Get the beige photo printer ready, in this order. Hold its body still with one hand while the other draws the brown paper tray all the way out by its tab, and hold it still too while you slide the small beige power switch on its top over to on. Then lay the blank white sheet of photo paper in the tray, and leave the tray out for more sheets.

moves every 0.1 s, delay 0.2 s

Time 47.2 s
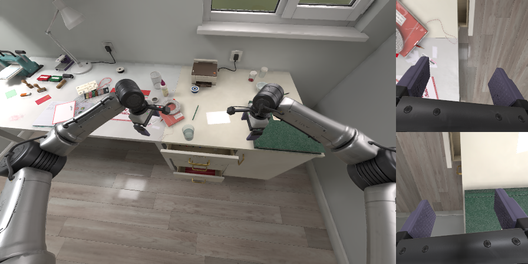C559 R554622329498600502496498600094e612580270 L446621334507600504472505404094e382592281 E506558

hold
R500497500 L500497500
R500491500e500491500 L500491500e500491500
R500482500e500482500 L500482500e500482500
R500475500e500476500 L500475501e500476500
R500473500e500475500 L500473501e500476501
R500476500e500478500 L500476500e500478501
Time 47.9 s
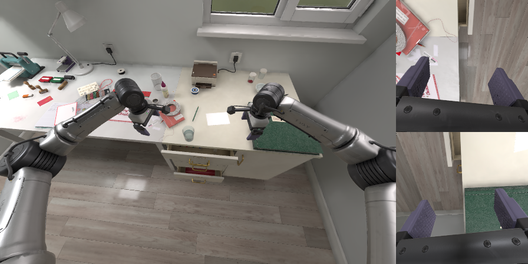C559 R554621329498600502496498600094e612581270 L446621334507600504472505404094e382593281 E506558

R500481500e500481500 L500480499e500481500
R500482500e500481500 L500482499e500481500
R500484500e500482500 L500484500e500482499
R500490501e500487500 L500491501e500487499
L500498500
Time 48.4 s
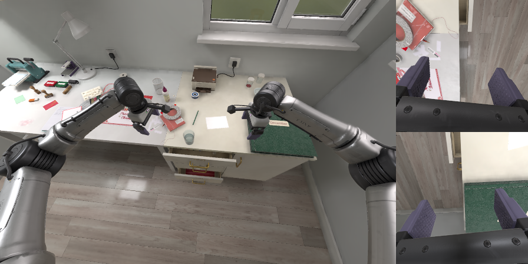C559 R554620329498600502496498600094e612580270 L446619334507600504472505404094e382592282 E506558

R500501499
hold
hold
hold
B503500500
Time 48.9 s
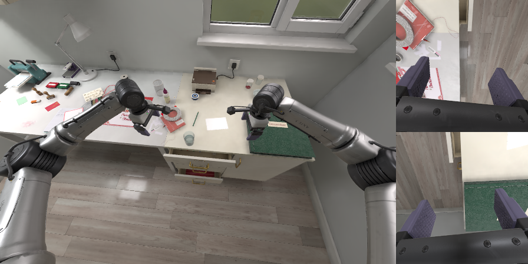C559 R554622329498600502496498600094e612580270 L446621334507600504472505404094e382592281 E506558

B510500500
B519500500
B528500500
R500499502 B536500500
B544500500
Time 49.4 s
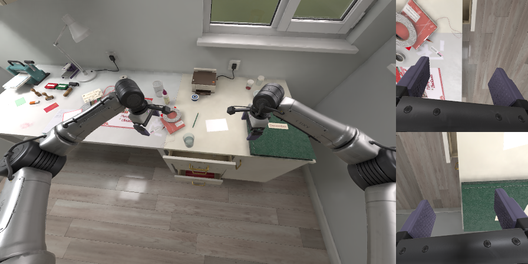C559 R554622329498600502496498600094e612579269 L446621334507600504472505404094e382592280 E506558

B551500500
B557500500
B562500500
B566500500
B570500500
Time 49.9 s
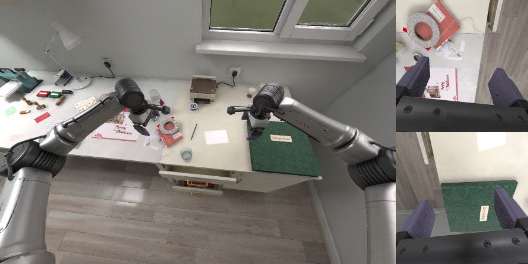C559 R554622329498600502496498600094e612580267 L446621334507600504472505404094e382592278 E506558

B572499500
B574499500
B574500500
B573501499
B570500500
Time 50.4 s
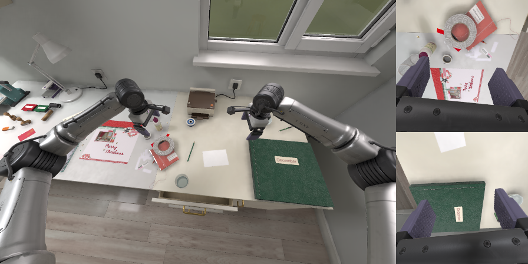C559 R554622329498600502496498600094e612580266 L446621334507600504472505404094e381592277 E506558

B567499500
B563500500
B558500500
B553500500
B546500500
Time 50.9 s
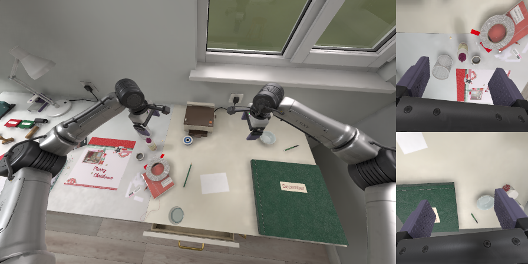C559 R554622329498600502496498600094e612580267 L446621335507600504472505404094e382592278 E506558

B538500499
B530500500
B522500500
B513500500
hold
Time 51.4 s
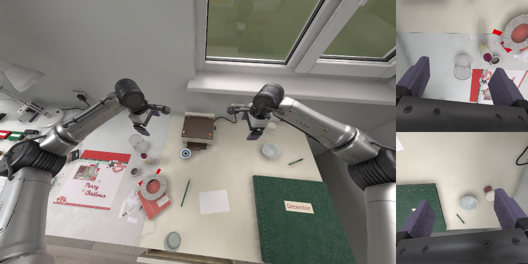C559 R554622329498600502496498600094e612580270 L446621335507600504472505404094e382592281 E506558

hold
B500500500
E495510
E485528
E476543
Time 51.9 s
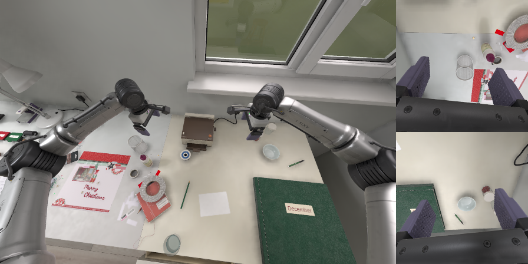C559 R554622329498600502496498600094e612580270 L446621334507600503472505404094e382591281 E506558

E477542
hold
hold
hold
hold
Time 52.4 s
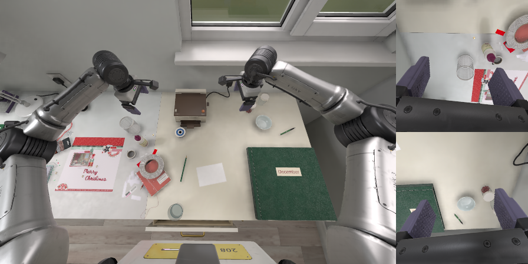C568 R545619337498600502486498599094e608577284 L437618332506600504482505402094e378589273 E500568

hold
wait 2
R499501500500501500500 L501502499500504500500
R498502501500502500497 L503504499501510501500
R496503501501503501500 L506507498502517501500
R495504501501504501494 L507508497503522502500
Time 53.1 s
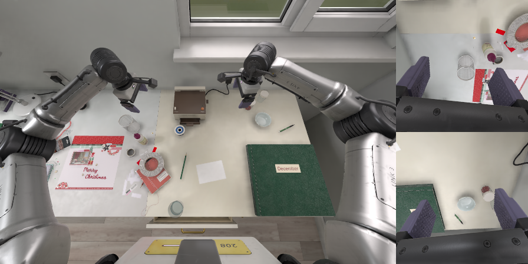C569 R544619337498600502487498599094e608577285 L437619332506600504478505403094e378589273 E500569

R494504502501506501500 L508510496503526502500
R492505502501507501496 L509510496503527502500
R491506503502508502500 L509510496503528502500
R490508503502509502495 L509510496504528502500
R489508503502510502500 L509511496503527503500
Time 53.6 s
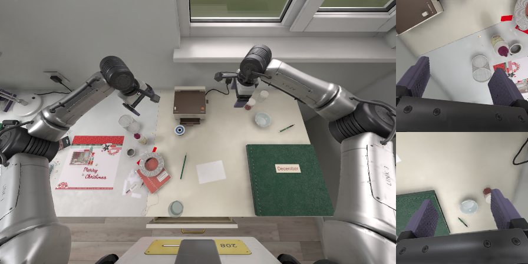C569 R541621338496600504497496600084e606578285 L441623330505600507440509421094e378590273 E500569

R488509503502510502495 L508511496503527503500
R488509504502510502500 L508510497503527503500e501499501
R488509504501510502496 L508510496503527503497
R488508504502510502500 L508510496503527503500
R488508503502511502495 L509511496503527503500
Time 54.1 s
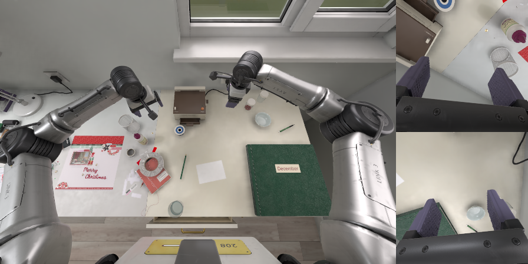C569 R535626340493599508515493599070e603582287 L445629328504599510409508460094e379592273 E500569

R488509502502511503500 L509511496503528504500
R488509503502510503495 L509510497503528504500
R489508504501510503500 L508510497503527504500
R488508504501510503496 L509510496503527504500
R488509503501510503500 L509510496503527504500
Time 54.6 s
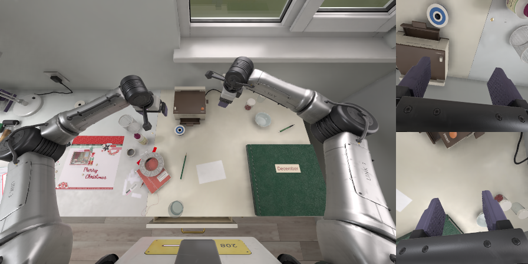C569 R528631342491599513533491594060e599585288 L450635326504599514400503509091e381593274 E500569

R488509503502510502495 L509510496503527504500e503497504
R488508504502511503500 L508511496502527505500e503497504
R487508503501510503495 L508510497502527505500
R488509503501510503500 L509510497503527505500
R489509504501510503496 L509510496503527505500
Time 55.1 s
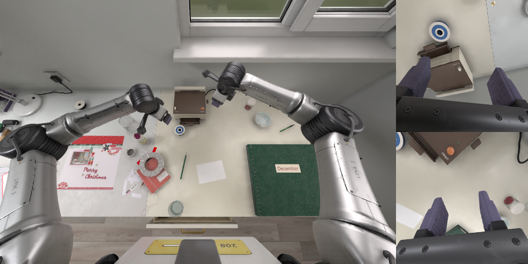C569 R522635344489598517551491585047e595589289 L454640324503599516417493555091e382593275 E500569

R489508504502510504500 L508510496503527506500
R488508503501510504495 L508510496503527506497
R488509504501510504500 L509510496502527506500
R488508504501510504495 L509510496502527506500
R489508505501510503500 L509510497502527506500
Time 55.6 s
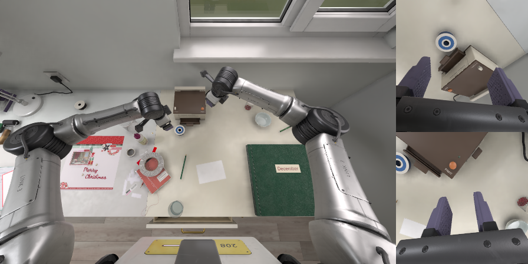C569 R516640346486597521566494575037e590593290 L459645322502598520454483587091e384593277 E500569

R489509505501510503496 L509511496502527506500
R489509505501510504500 L508511496502526506500e505497505
R490508506501510504495 L508511497503526506500
R491508507501510504500 L507510498503527507500
R490508507501510504495 L507511499502527507500
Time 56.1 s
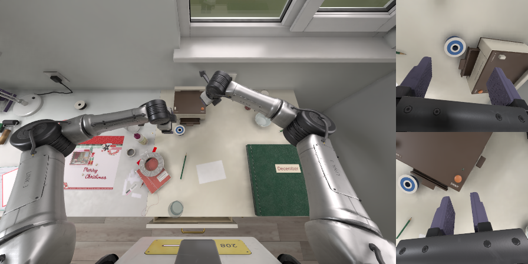C569 R510644348484595525579498561024e585597290 L463651320502597523503477597088e387593279 E500569

R490508508501510505500 L506512500502527507500
R491508509501510505496 L506513500502526507497
R492508509500510505500 L505512501502526508500
R492508510500510504496 L504512503502527508500
R491508510501510504500 L504512503502527508500
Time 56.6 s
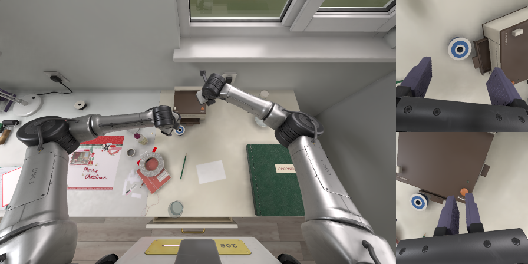C569 R505648352481594529589504546014e580601290 L467657320501597526551477583088e391593282 E500569

R491508509501510505500 L503513503502526508500e508496506
R493508508500509505500 L504513503502526508500e509495507
R493507508500508504496 L505513503502526508500e508496506
R494505508501507503500 L504513503502526508500e509497506
R494504506501506503495 L504513503502526508500
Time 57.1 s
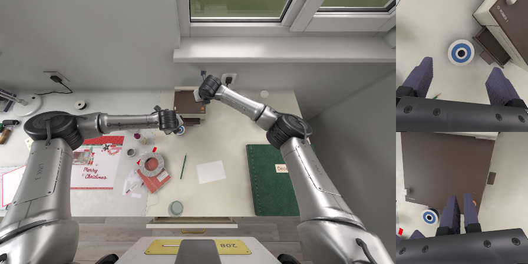C569 R501652357479592533595511530006e574604290 L469664322500596529586485548085e395591285 E500569

R496504505500505503500 L504513503502525508500
R497503504500504502500 L503511503502523508500
R498502503500503501500 L502508502501517506500
R498502502500502501500 L501505501501511504500
L501503500
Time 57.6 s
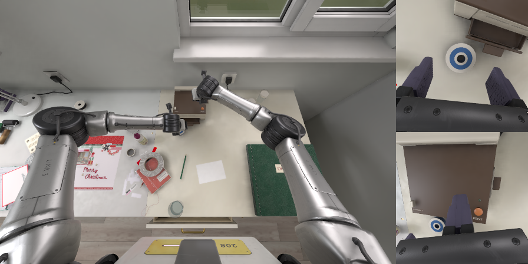C569 R499654360478591535597515521000e570606290 L471670323500595532600498506085e400590288 E500569

L501501500500502500500
hold
hold
L500507500500500500497
L500515500499500500500
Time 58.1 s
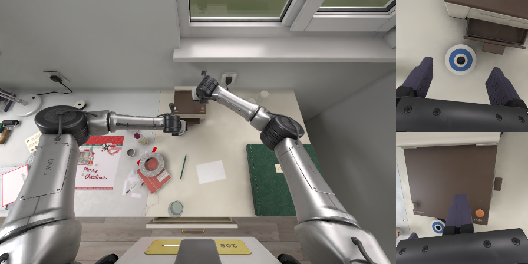C569 R498655361478591536597516519000e570606290 L471671324501595533600500499085e401589288 E500569

L500522500
L500523501499499500497
L500522501
L500518501500500500497
L500514501
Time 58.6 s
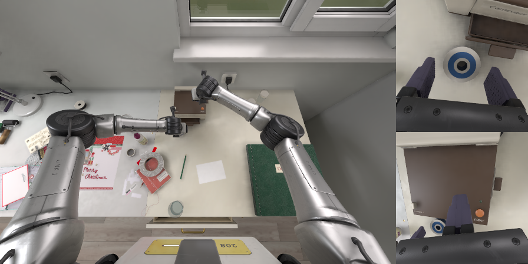C569 R498655361478591536597516519000e570606290 L471680324500595531600500500079e403594288 E500569

L500512501
L500507500
hold
hold
L500500500500500500497
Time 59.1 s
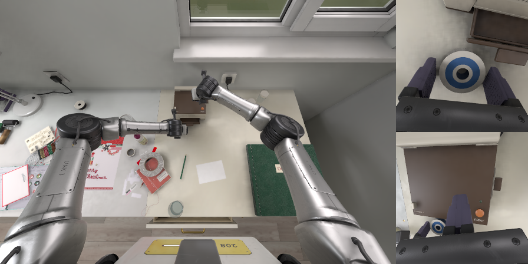C569 R498655361478591536597516519000e570606290 L471686324500595531600500499076e406598287 E500569

hold
hold
L500500500500500500497
hold
L500500500500500500497
hold
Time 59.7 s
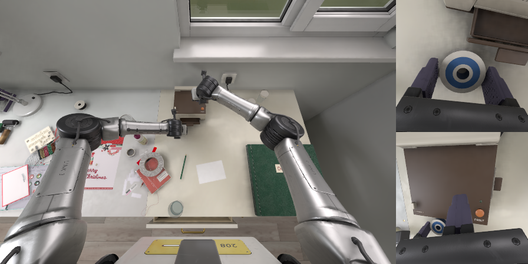C569 R498655361478591536597516519000e570606290 L471686324500595531600500499070e406599287 E500569

L500500500500500500497
hold
L500500500500500500497
hold
hold
hold
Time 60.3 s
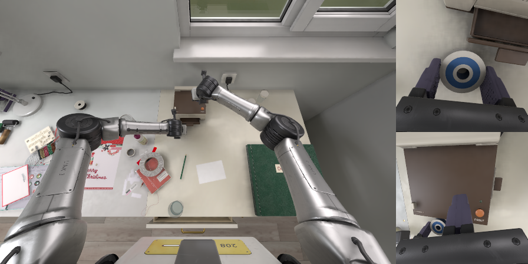C569 R498655361478591536597516519000e570606290 L471686324500595531600500499063e406599287 E500569

L500500500500500500497
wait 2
L495496501
L489493501
L483494500
L481498499
L483501500
L487502501
L491504500
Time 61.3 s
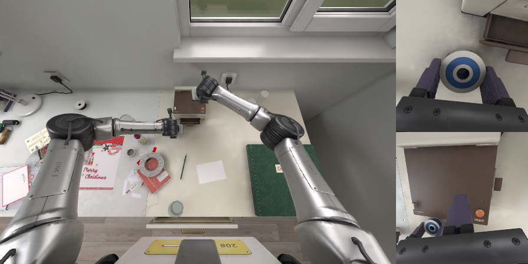C569 R498655361478591536597516519000e570606290 L465684324500595531600500499063e400596286 E500569

L494505500
L497504500
L499502500500500500515
hold
hold
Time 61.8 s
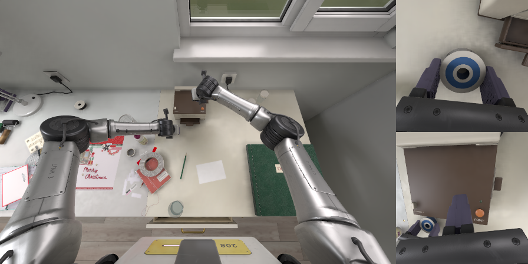C569 R498655360478591536597516519000e570606290 L461686324500595531600500499063e398596284 E500569

hold
hold
hold
hold
hold
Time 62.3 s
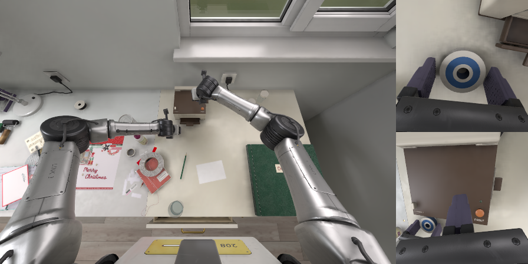C569 R498655361478591536597516519000e570606290 L460686324500595531600500499078e398597284 E500569

R500503502 L500491500
R500506504 L502482500500500500497
R500511506 L509474502
R500513508 L520472504499500500500e511484511
R501513508 L536481506498500500494
R500511507 L547494508498500500487
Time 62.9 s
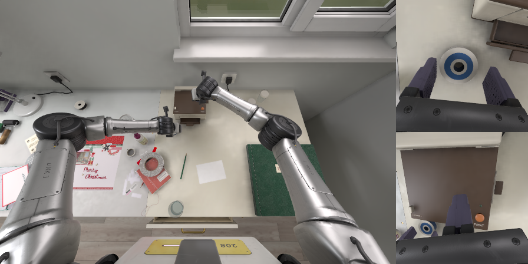C569 R498658362478591535597516519000e568607290 L463679324500595531600500499075e397593285 E500569

R501510504 L550505507498500500500
R501508502 L544510507498500500497
R499507502 L527516507
R499507502 L511520505
R499507501 L500519503
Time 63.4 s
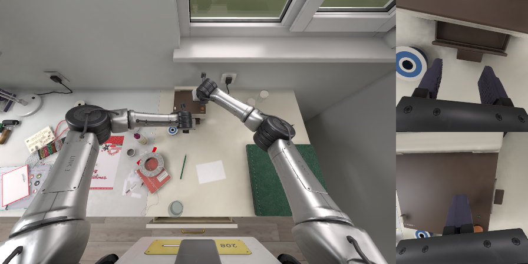C569 R498663365478591536597516520000e564608290 L485678328500596528600500499059e415594292 E500569

R500506500 L499514502
R501504500 L500507502
hold
hold
hold
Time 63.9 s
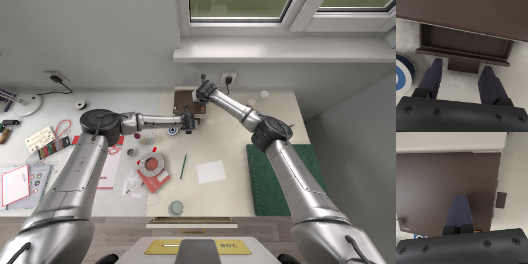C569 R498666365478591536597516519000e562609289 L486685330500596528600500499059e420600292 E500569

R500503500
R500505500
R500507500
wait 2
L499501500500500500487
R500509500 L500501500500500500479
R500510500 L500501500
R500511500 L500500500
hold
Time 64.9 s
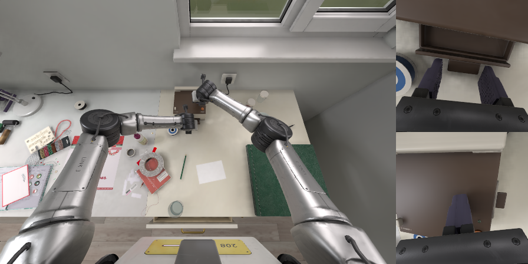C569 R498666365478591535597516519000e562609289 L486686330500596528600500499059e420600291 E500569

hold
hold
hold
L500500500500500500490
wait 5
L500500490
L500500480
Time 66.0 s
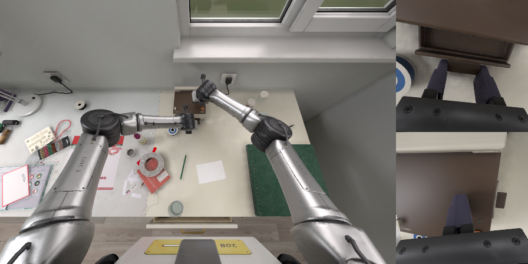C569 R498666365478591535597516519000e562609289 L486686330500596528600500499043e420600291 E500569

L500499468
L500499461e490500497
L500499456
R500512500 L500499457
L500499463
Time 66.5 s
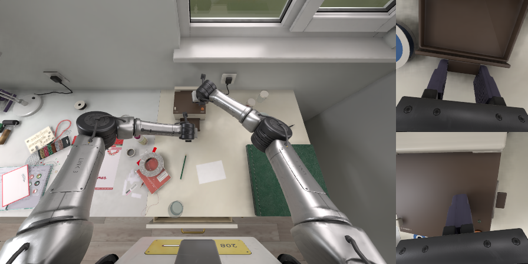C569 R498666365478591535597516519000e562609289 L486686316500596529600500500043e417601290 E500569

L499499470
L499499478
L499499484
hold
hold
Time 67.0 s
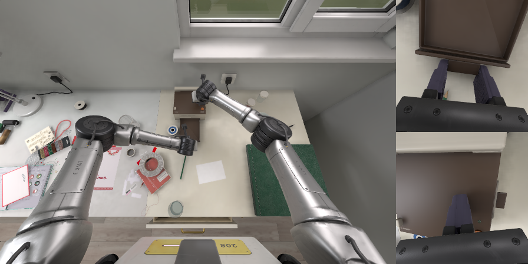C569 R498666365478591535597516519000e562609289 L486686301500596529600500500043e413604288 E500569

hold
L499499498499500500500
hold
L499500496
L499500494
L499500493
L499500493
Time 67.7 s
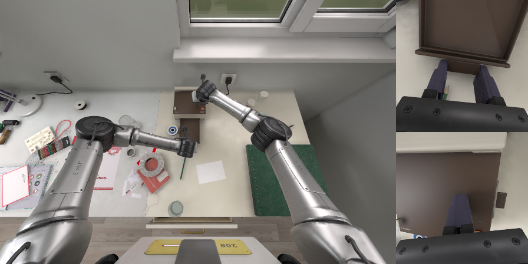C569 R498666365478591535597516519000e562609289 L486686299500596528600500500043e413604288 E500569

L499500493
L499500491
L499500498500500500500
hold
hold
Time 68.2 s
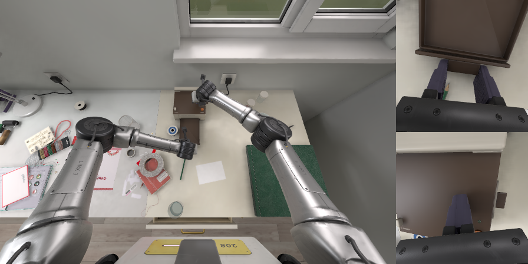C569 R498666365478591535597516519000e562610289 L486686298500596528600500500043e413605287 E500569

hold
hold
hold
L499500498499500500512
hold
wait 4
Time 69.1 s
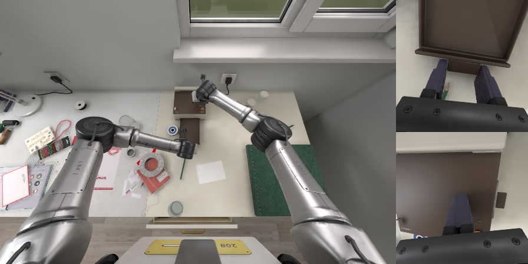C569 R498666365478591535597516519000e562609289 L486686298500596528600500500051e413604287 E500569

L500499500
L500493499
L499484499500500500495
L494474505
L488467514500500500486
L480470525501500499500
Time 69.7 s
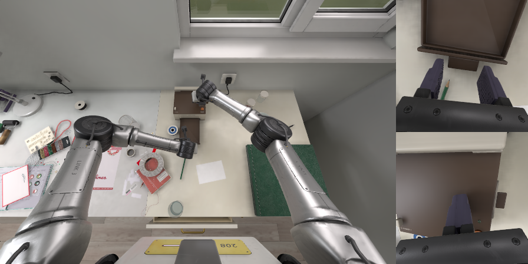C569 R498666365478591535597516519000e562609289 L486683297500596528600500500055e412603288 E500569

L474478535501500498480
L469484541501500498500
L469486542501501498489
L469486542501501498500
L469486542501500498489
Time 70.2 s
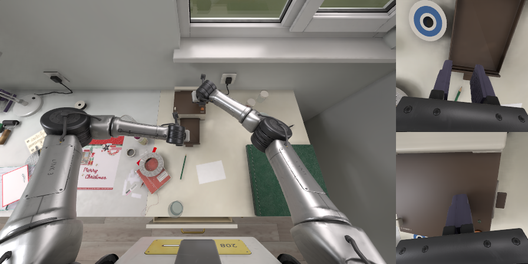C569 R498666365478591535597516519000e562609289 L476669312502596529600498500032e401591288 E500569

L471487544501500498500
L475490545501500498493
L483496547502500498500
L491502547502500498495
L498505539e518502509
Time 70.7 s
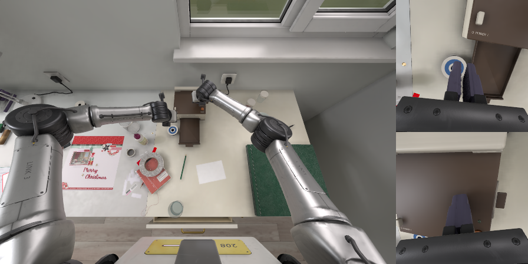C569 R498666365478591535597516519000e562609289 L461663335506595530600494499004e393583286 E500569

L500505528501500499500
L503506518
L505508511
L504505505
hold
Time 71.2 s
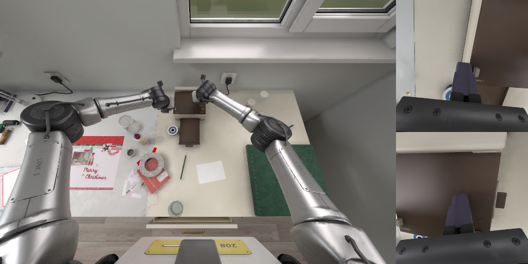C569 R498667365478591535597516519000e562609289 L459665353509594532600491498000e401585290 E500569

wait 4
L499501499
hold
hold
hold
L503500500
L506500500
L509501500
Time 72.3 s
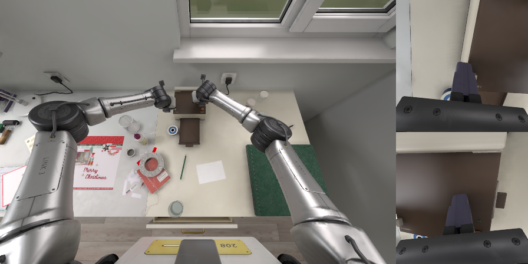C569 R498666365478591535597516519000e562609289 L460666354509594533600491499000e402586290 E500569

L509501500
L509500500
L512500500
L515500500
L518500500
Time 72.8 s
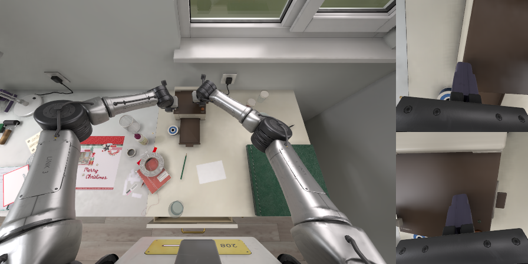C569 R498667365478591535597516519000e562609289 L462666355508594532600492499000e405586291 E500569

hold
hold
hold
hold
R499514500
R498516499
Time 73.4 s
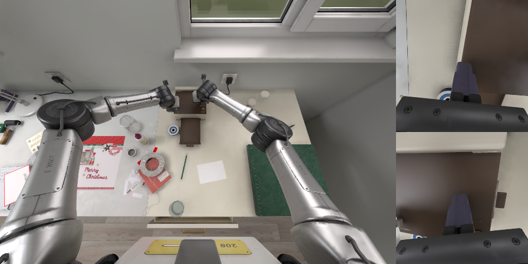C569 R499666365479591535597515519000e563609289 L463666355505595532600495499000e406586291 E500569

hold
L516501500
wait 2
R498517499 L518501500501501496500
R497518499 L521501500
L523501500
L522501500
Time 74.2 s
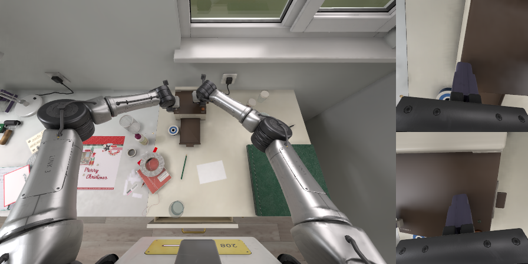C569 R499667365479591535597515519000e562609289 L464666355506594532600494499000e406586291 E500569

hold
hold
R498517499 L507501500
R499515498 L499500500
R500508495 L496497499
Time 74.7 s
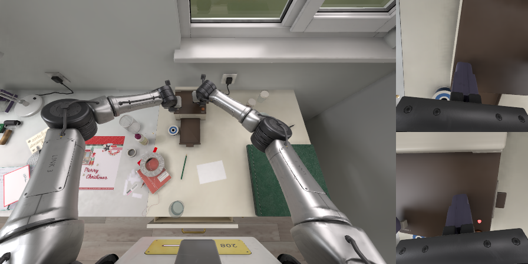C569 R499667365479591535597514519000e562609289 L466666355506594532600494499000e408586292 E500569

R501498490 L496493497
R502484479501500503500 L495489493
R504472470501500506500 L496486489500501500510e487486497
R507476463501501511500 L500483485500504500507
R507487458501502516510 L505484480499507501509
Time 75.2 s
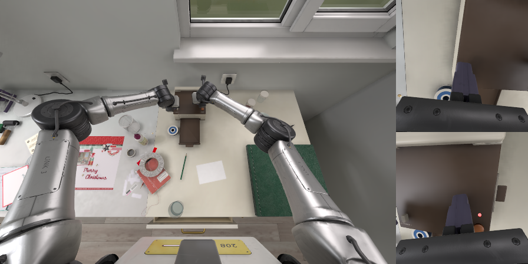C569 R498664361477591536597517519000e567610289 L464663353509594533600491498000e403585291 E500569

R508497454501503519507 L511490475499509501500
R508500455501503520500 L517495474500511501509
R508500457501502520500 L519497475500511501500
R507500458501502519503 L520498475500512501512
R507501457501503519500 L520498475499512501500
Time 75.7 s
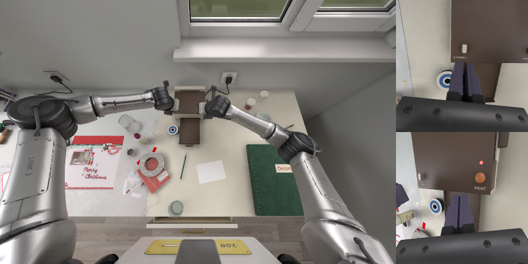C569 R502657340456581539590541516005e591618277 L468656343512594531599493485004e398579289 E500569

R507501458501503519505e530517459 L520498475499511501504
R508500459502502519500e528515457 L520498475500511501500
R509499459502502519500e525515454 L519498475500512501504
R508501457501503519500e522515451 L519499475500512501500
R508501456501503520500 L519500475499511501505
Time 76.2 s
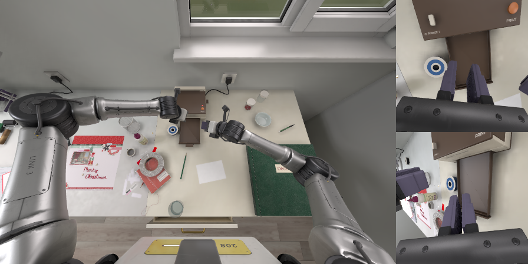C569 R506657318433560543571569514008e607628256 L478654330516595528594494466020e400578290 E500569

R509501454501504519500 L520501476499511501500
R510501452501506518504 L519501476500511501504
R509502449501508516500 L519502475500512502500
R509503447501510514500 L519503475500511502504
R509504447500511512500 L519503475500511501500
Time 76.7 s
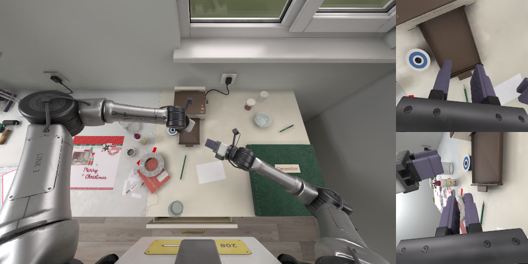C569 R511657295420534550545588512012e616636227 L488654317520595524585496447033e405578292 E500569

R508505447499513510504 L519504475499511501504
R507506447498515508500 L519505475499512501500
R508507447497517505500 L518505476500512501505
R508507446496518503500 L518506475500511501500
R507507446495518503503 L519507475500511501504
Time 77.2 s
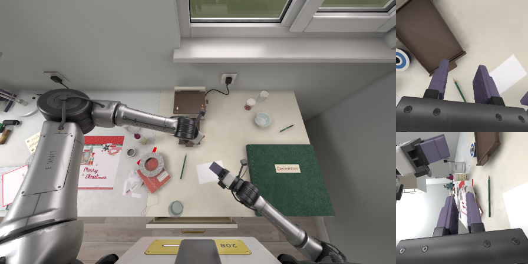C569 R515658267427518566528596504016e607641180 L498656304522596519572498431041e413580295 E500569

R507507447495518503500 L519507476500511501500
R507507448496518503500e461454437 L519507477500511501504
R507507447496519502500e472453450 L518508477500512501500
R508507447496519502503e484456464 L518509476499512501504e524504503
R508507447496519503500e500465478 L519509476499511501500
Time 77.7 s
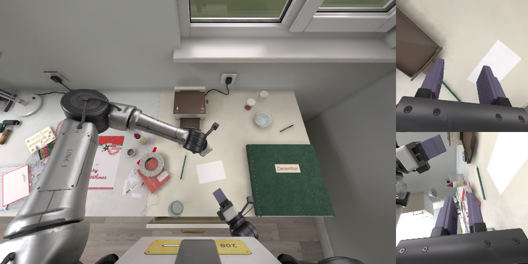C569 R520661240451521585521597489019e584623137 L508659291524596515556499417054e423583297 E500569

R508508447496518503500e518477493 L519509477500511501505
R509511450496518502500e522490502 L518509476500511501500
R508515453496518502504e512497503 L518508477500511501503
R506522461496519503500e500507504 L517509477500511501500
R505529469496519503500e493517507 L516509478500511501503
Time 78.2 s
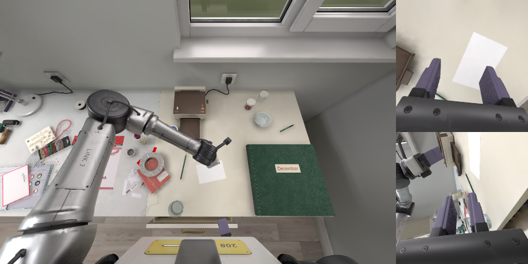C569 R524665212481526595511596476022e586607127 L517664279524597509538500407063e435586298 E500569

R504536481497518503500e489526511 L514507482500509501500
R503539490497515503500e487531515 L511505486500507501500
R502533497498512502500e490529516 L507504490500505501500
R501524501499508501503e495523514 L505503493
R501513501499504500500e498513508 L503501497500501500500
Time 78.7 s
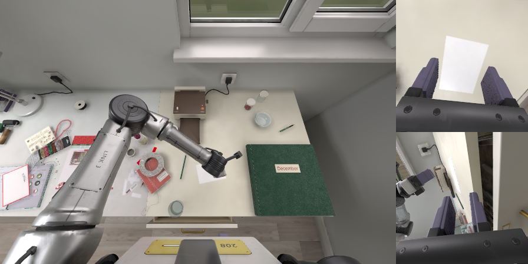C569 R527681197510533594497595467026e583616131 L525668269524597505521500402069e447589297 E500569

R500505501 L501500499
hold
hold
hold
hold
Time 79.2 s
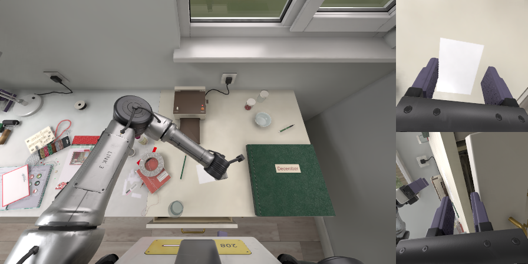C569 R527687197517534592494594466029e581622134 L526668267523597505519500402069e449589297 E500569

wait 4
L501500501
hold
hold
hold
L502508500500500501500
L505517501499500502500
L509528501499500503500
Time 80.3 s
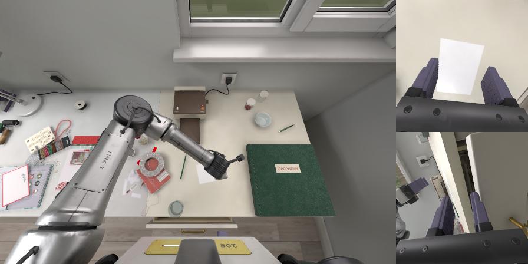C569 R527687197517534593494594466029e581622134 L527668267523597505519500402069e449589297 E500569

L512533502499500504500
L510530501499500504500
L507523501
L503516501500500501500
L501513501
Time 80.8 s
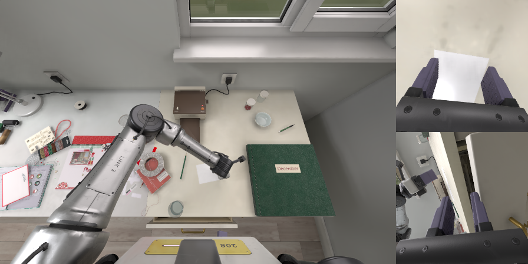C569 R527687197517534592494594466029e581622134 L531682268518598503519500402069e456597293 E500569

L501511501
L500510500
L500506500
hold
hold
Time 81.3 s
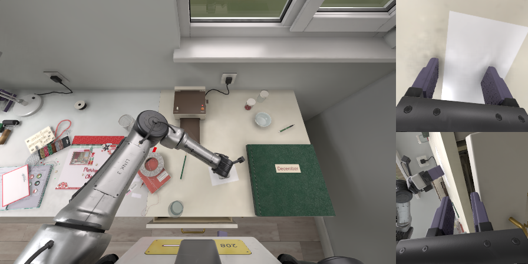C569 R527687197517534592494594466029e581622134 L532688268517599503519500402069e458601291 E500569

L500497499
L502490499
L514485498
L526485497
L535491496e526504491
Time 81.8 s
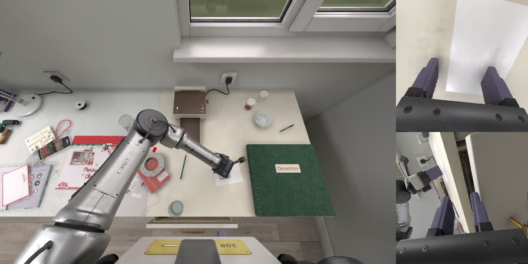C569 R527687197517534593494594466029e581622134 L533686268517599503519500402069e459600292 E500569

L535497496e521516487
L526503496e516518487
L516506497
L508509500
L504512500
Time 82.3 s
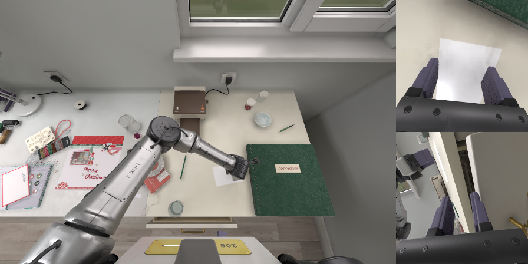C569 R527687197517534592494594466029e581622134 L548684266517599503519500402069e470604287 E500569

L501513500e500511494
L500511500e498513494
L499507500e497509496
hold
hold
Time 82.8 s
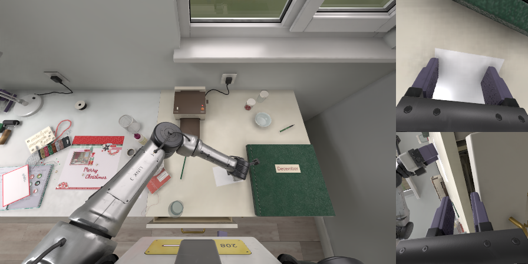C569 R527687197517534593494594466029e581622134 L550689266517599503519500402069e470608284 E500569

hold
L498505499500498500500
L497505498500495500500
L496506495500491500500
L494506493500488500500
L493506490500485500500
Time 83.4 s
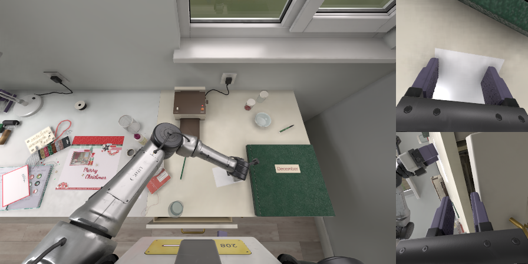C569 R527688197517534593494594466029e581622134 L549689266516599504523500403069e470609284 E500569

L491506490500482500500
L490506489500481500500
L489506489500480500500
L489506488500479500500
L489506488500479500500
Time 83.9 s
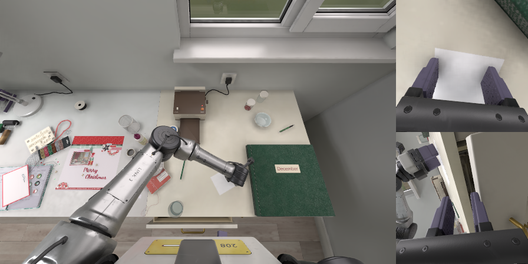C569 R527688197517534593494594466029e581622134 L546689261515599508549500413069e467613283 E500569

L489506488500479500500
L489506488500479500500
L488506488500479500500
L488506488500479500500
L488506487500479500500
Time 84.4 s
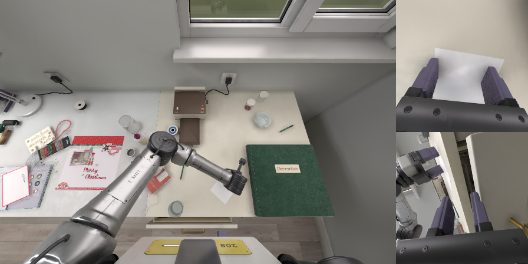C569 R527688197517534593494594466029e581622134 L542689256511599513577500436069e464619280 E500569

L488506487500479500500
L488506487500479500500
L488506488500480500500
L488506487500479500500
L487506487500479500500
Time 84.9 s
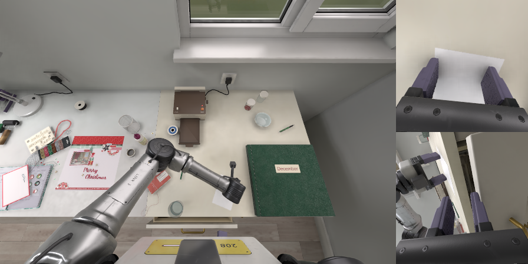C569 R527688197517534593494594466029e581622134 L537689250506599516595500467069e461626275 E500569

L488506487500480500500
L489506488500482500500
L490506489500484500500
L491506491500487500500
L493506493500490500500
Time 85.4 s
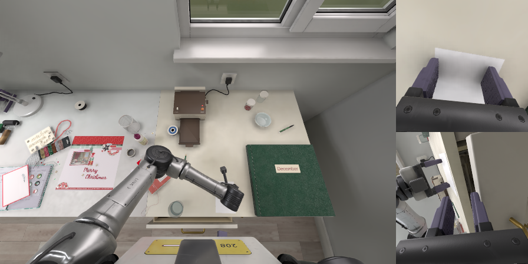C569 R527688197517534593494594466029e581622134 L532689245500599517600500500069e458632270 E500569

L495506495500493500500
hold
hold
hold
L497506494500501500500
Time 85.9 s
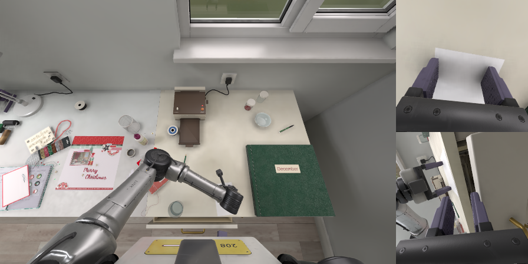C569 R527688197517534593494594466029e581622134 L530689243498599517599500512069e456635267 E500569

L496506489500503500500
L495506485500506500500
L495506483500508500500
L495506482501508500500
L495506483501508500500
L495506485500507500500
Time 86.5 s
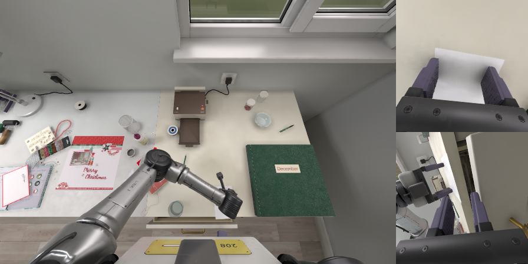C569 R527688197517534593494594466029e581622134 L529689238499599517600500504069e457636267 E500569

L496506489500505500500
L496504492
L497502495500501500500
L498495498
L499487501
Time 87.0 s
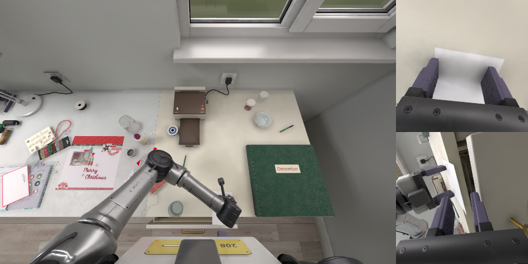C569 R527688197517534593494594466029e581622134 L528689232501599517600500494069e458636266 E500569

L500476501
L501470500
L500474499
L500482500
L500491500
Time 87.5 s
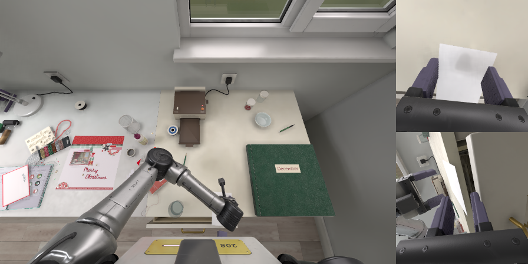C569 R527687197517534593494594466029e581622134 L528680232501599517600500494069e458634268 E500569

hold
L500500500
hold
R500500501 L500500502
R500501504500497501500 L500497508
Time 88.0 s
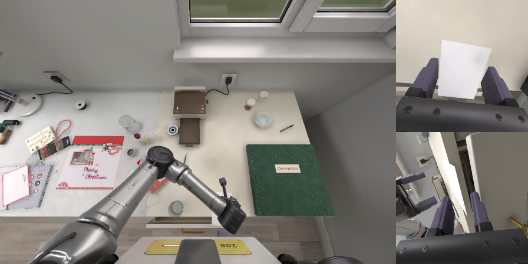C569 R527687197517534593494594466029e581622135 L528675232501599517600500494069e459633270 E500569

R501501508500495501500 L499494517500501500503
R502502513500493500500 L493490529501501500500
R501502515500493500500 L485488538502501500500
R500502515500495500500 L473487539502502500500
R500502513500497500500 L464487536502502500500
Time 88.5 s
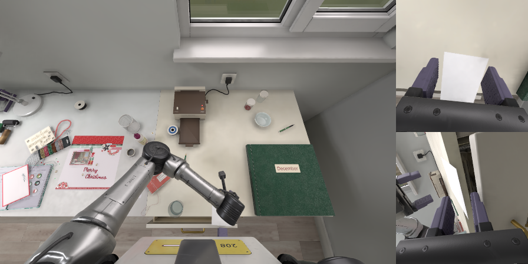C569 R528688202508534594497594466029e586623137 L525671243502598518600500493072e454627276 E500569

R500502512 L457488530502502500500
R500501510 L454489526502502500503
R500494506 L453490524
R500488502500500500492 L452490523502501500500
R500483501 L452490522502502500500
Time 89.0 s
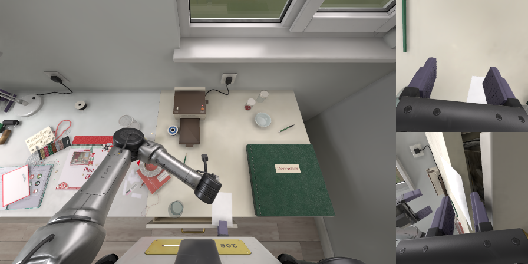C569 R528689207506534594498594466029e587625139 L506665257503598521599500489075e434619284 E500569

R501480502500500500484 L452491521502502500500e443477496
R500479502e509494499 L452491522e443476491
R500482502500501500471e511499504 L452490523502501500503
R500489502e508501505 L453490523502502500500
R500496501501500500500e504501503 L452490523502502500504
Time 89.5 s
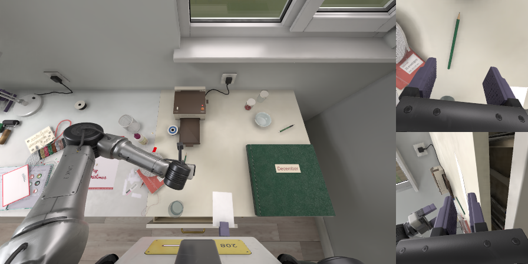C569 R528679208506535594497594465017e590621137 L481660269504597524599500487075e405606283 E500569

L452490522501502500500
L452490522502501500500
L455491521502501500500
L459492518501501500500
L470494514501501500500
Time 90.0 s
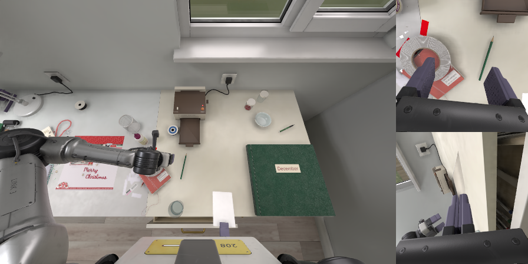C569 R528677208506534594497594466000e592622139 L456655280505596527599500484079e377591271 E500569

L480496510
R501500500 L491498505
hold
hold
L500500500
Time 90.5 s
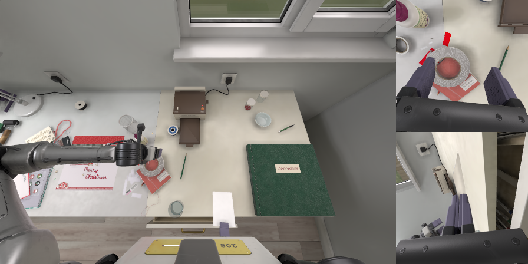C569 R528677208506534594497594466000e592622139 L444652286505596528598500482079e365583260 E500569

R500499501
R500493507
R499486515
R497479527
R493475538499500500500
R487478547
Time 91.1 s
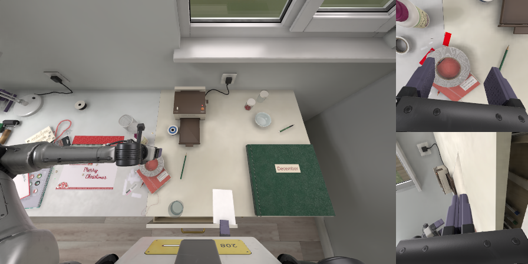C569 R528673212506534594498594466000e592621139 L444652286505596528598500482079e365583260 E500569

R481484550499499500500
R477491552
R476496552499499500500
R475499552499499500500
R474499551498499500500
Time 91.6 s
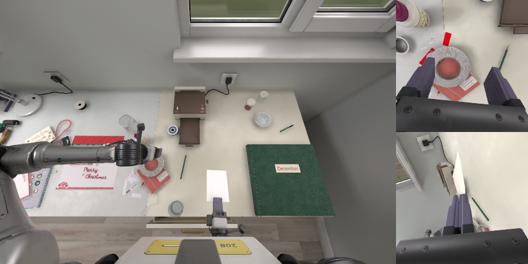C569 R519665237505536593498593464000e580630141 L444652286505596528598500482079e365583260 E500569

R474499551e463531535
R475500551499499501500
R476501552498498501500
R476501552
R476502552499499500500
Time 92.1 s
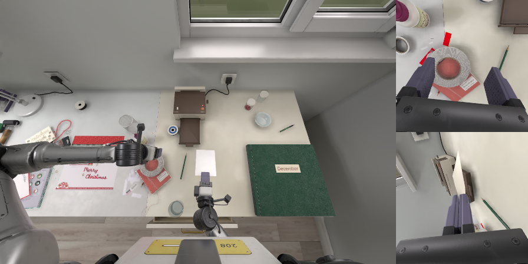C569 R506665264504538593498593462000e559646157 L444652286505596528598500483079e365583260 E500569

R476503551499499500500
R477503551498499500500
R478504552498499500500
R479505550498499500500e481507551
R481505546e493506555
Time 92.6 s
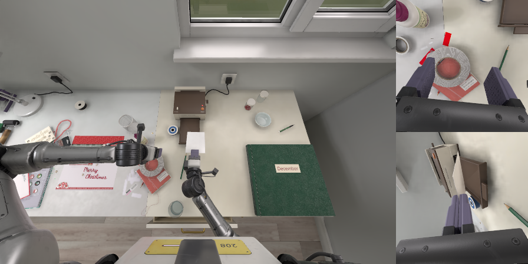C569 R492666295502541591499591459000e540656187 L444653286505596528598500483079e365583260 E500569

R486503535499499500500e499504545
R491502523499499500500
R496502510
hold
hold
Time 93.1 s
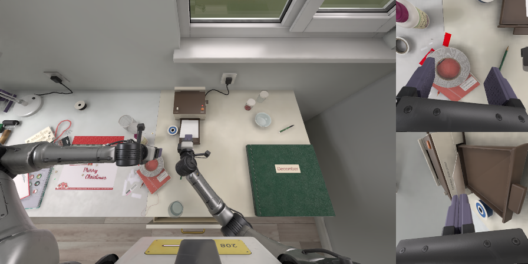C569 R486668311501542591499591458000e537658205 L444652286505596528598500482079e365583260 E500569

hold
R499505503
R499509506
R500509508
R500506507500500500514
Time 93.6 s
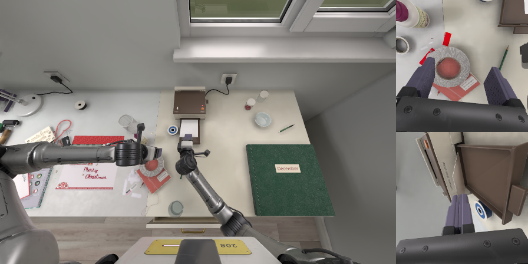C569 R486669312501542591499591458000e537658206 L444652286505596528598500482079e365583260 E500569

R500504504
R500501502
hold
R500500500
hold
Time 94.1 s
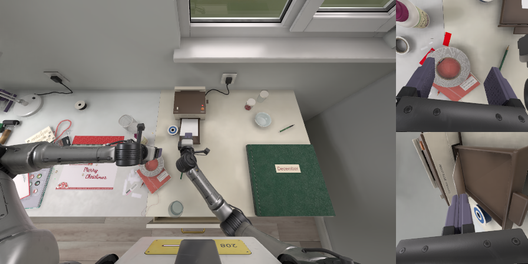C569 R486671314501542591499591458000e537658209 L444652286505596528598500482079e365583260 E500569

hold
hold
R500501500500500500503
R500504499497500500500e502500503
R500508497494500500505e504501505
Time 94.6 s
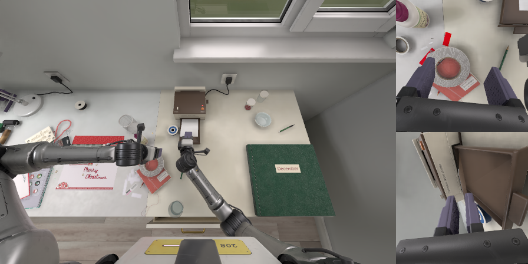C569 R486671314501542591499591458017e537658209 L444652286505596528598500482079e365583260 E500569

R500512495491500500500e502500504
R500515494489500500500
R499513495490500501500
R499510496492499501500
R500505498
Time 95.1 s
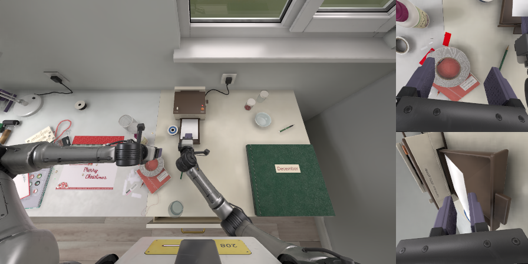C569 R486677312501554584499584446022e537658210 L444652286505596528598500482079e365583260 E500569

R501502500498500499503
hold
R500500500500500500500
hold
hold
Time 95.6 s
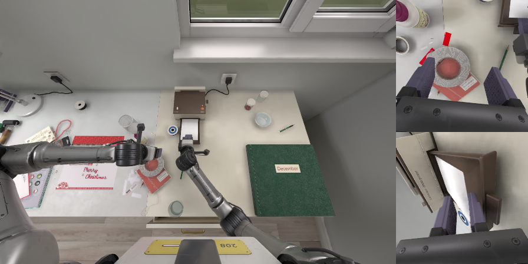C569 R486679311500559581500581441022e537658211 L444653286505596528598500482079e365583260 E500569

hold
hold
R500496496
R500493491
R500492488
R500491488500500500509
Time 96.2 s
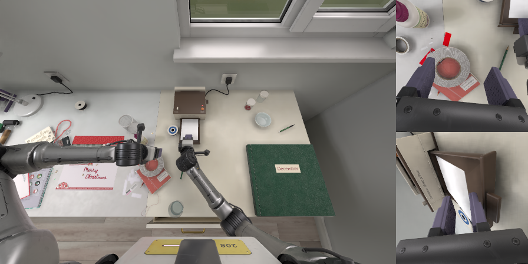C569 R486678310500559581499581441025e537658210 L444652286505596528598500482079e365583260 E500569

R499487488
R499483487500500500529
R500475482
R500467477500501500538e501500487
R500464475e501500488
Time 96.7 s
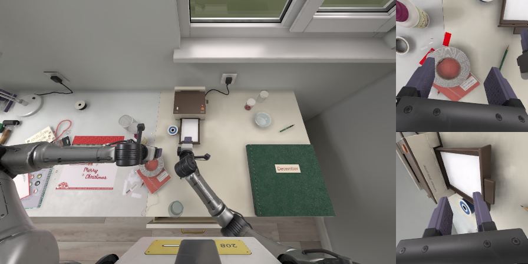C569 R486670302500559581499581441044e537658203 L444652286505596528598500482079e365583260 E500569

R500466477500500500527
R500474482
R500483488e502501499
R500492495e505502504
hold
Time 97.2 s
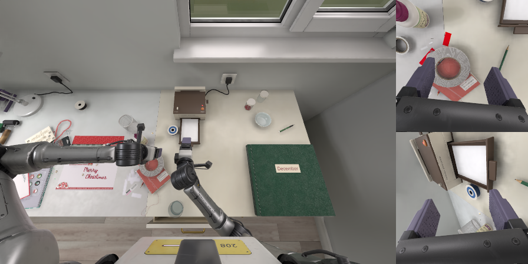C569 R486655292500559581499581441080e536657198 L444652286505596528598500482079e365583260 E500569

hold
hold
hold
R500500500
hold
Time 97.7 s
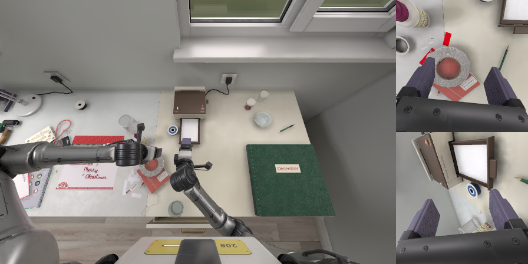C569 R486654291500559581499581441080e538658199 L444652286505596528598500482079e365583260 E500569

hold
hold
hold
hold
hold
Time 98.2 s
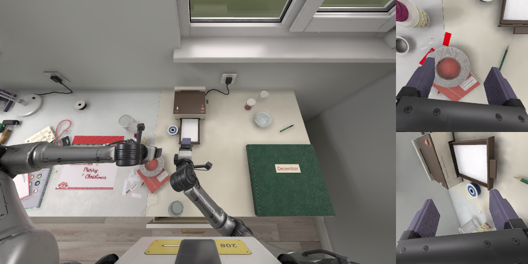C569 R486654291500559581499581441080e538658199 L444652286505596528598500482079e365583260 E500569

hold
hold
hold
hold
hold
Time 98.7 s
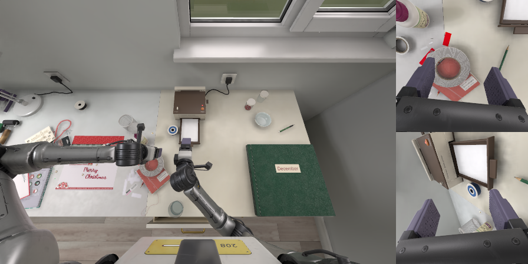C569 R486654291500559581499581441080e538658199 L444652286505596528598500482079e365583260 E500569

done
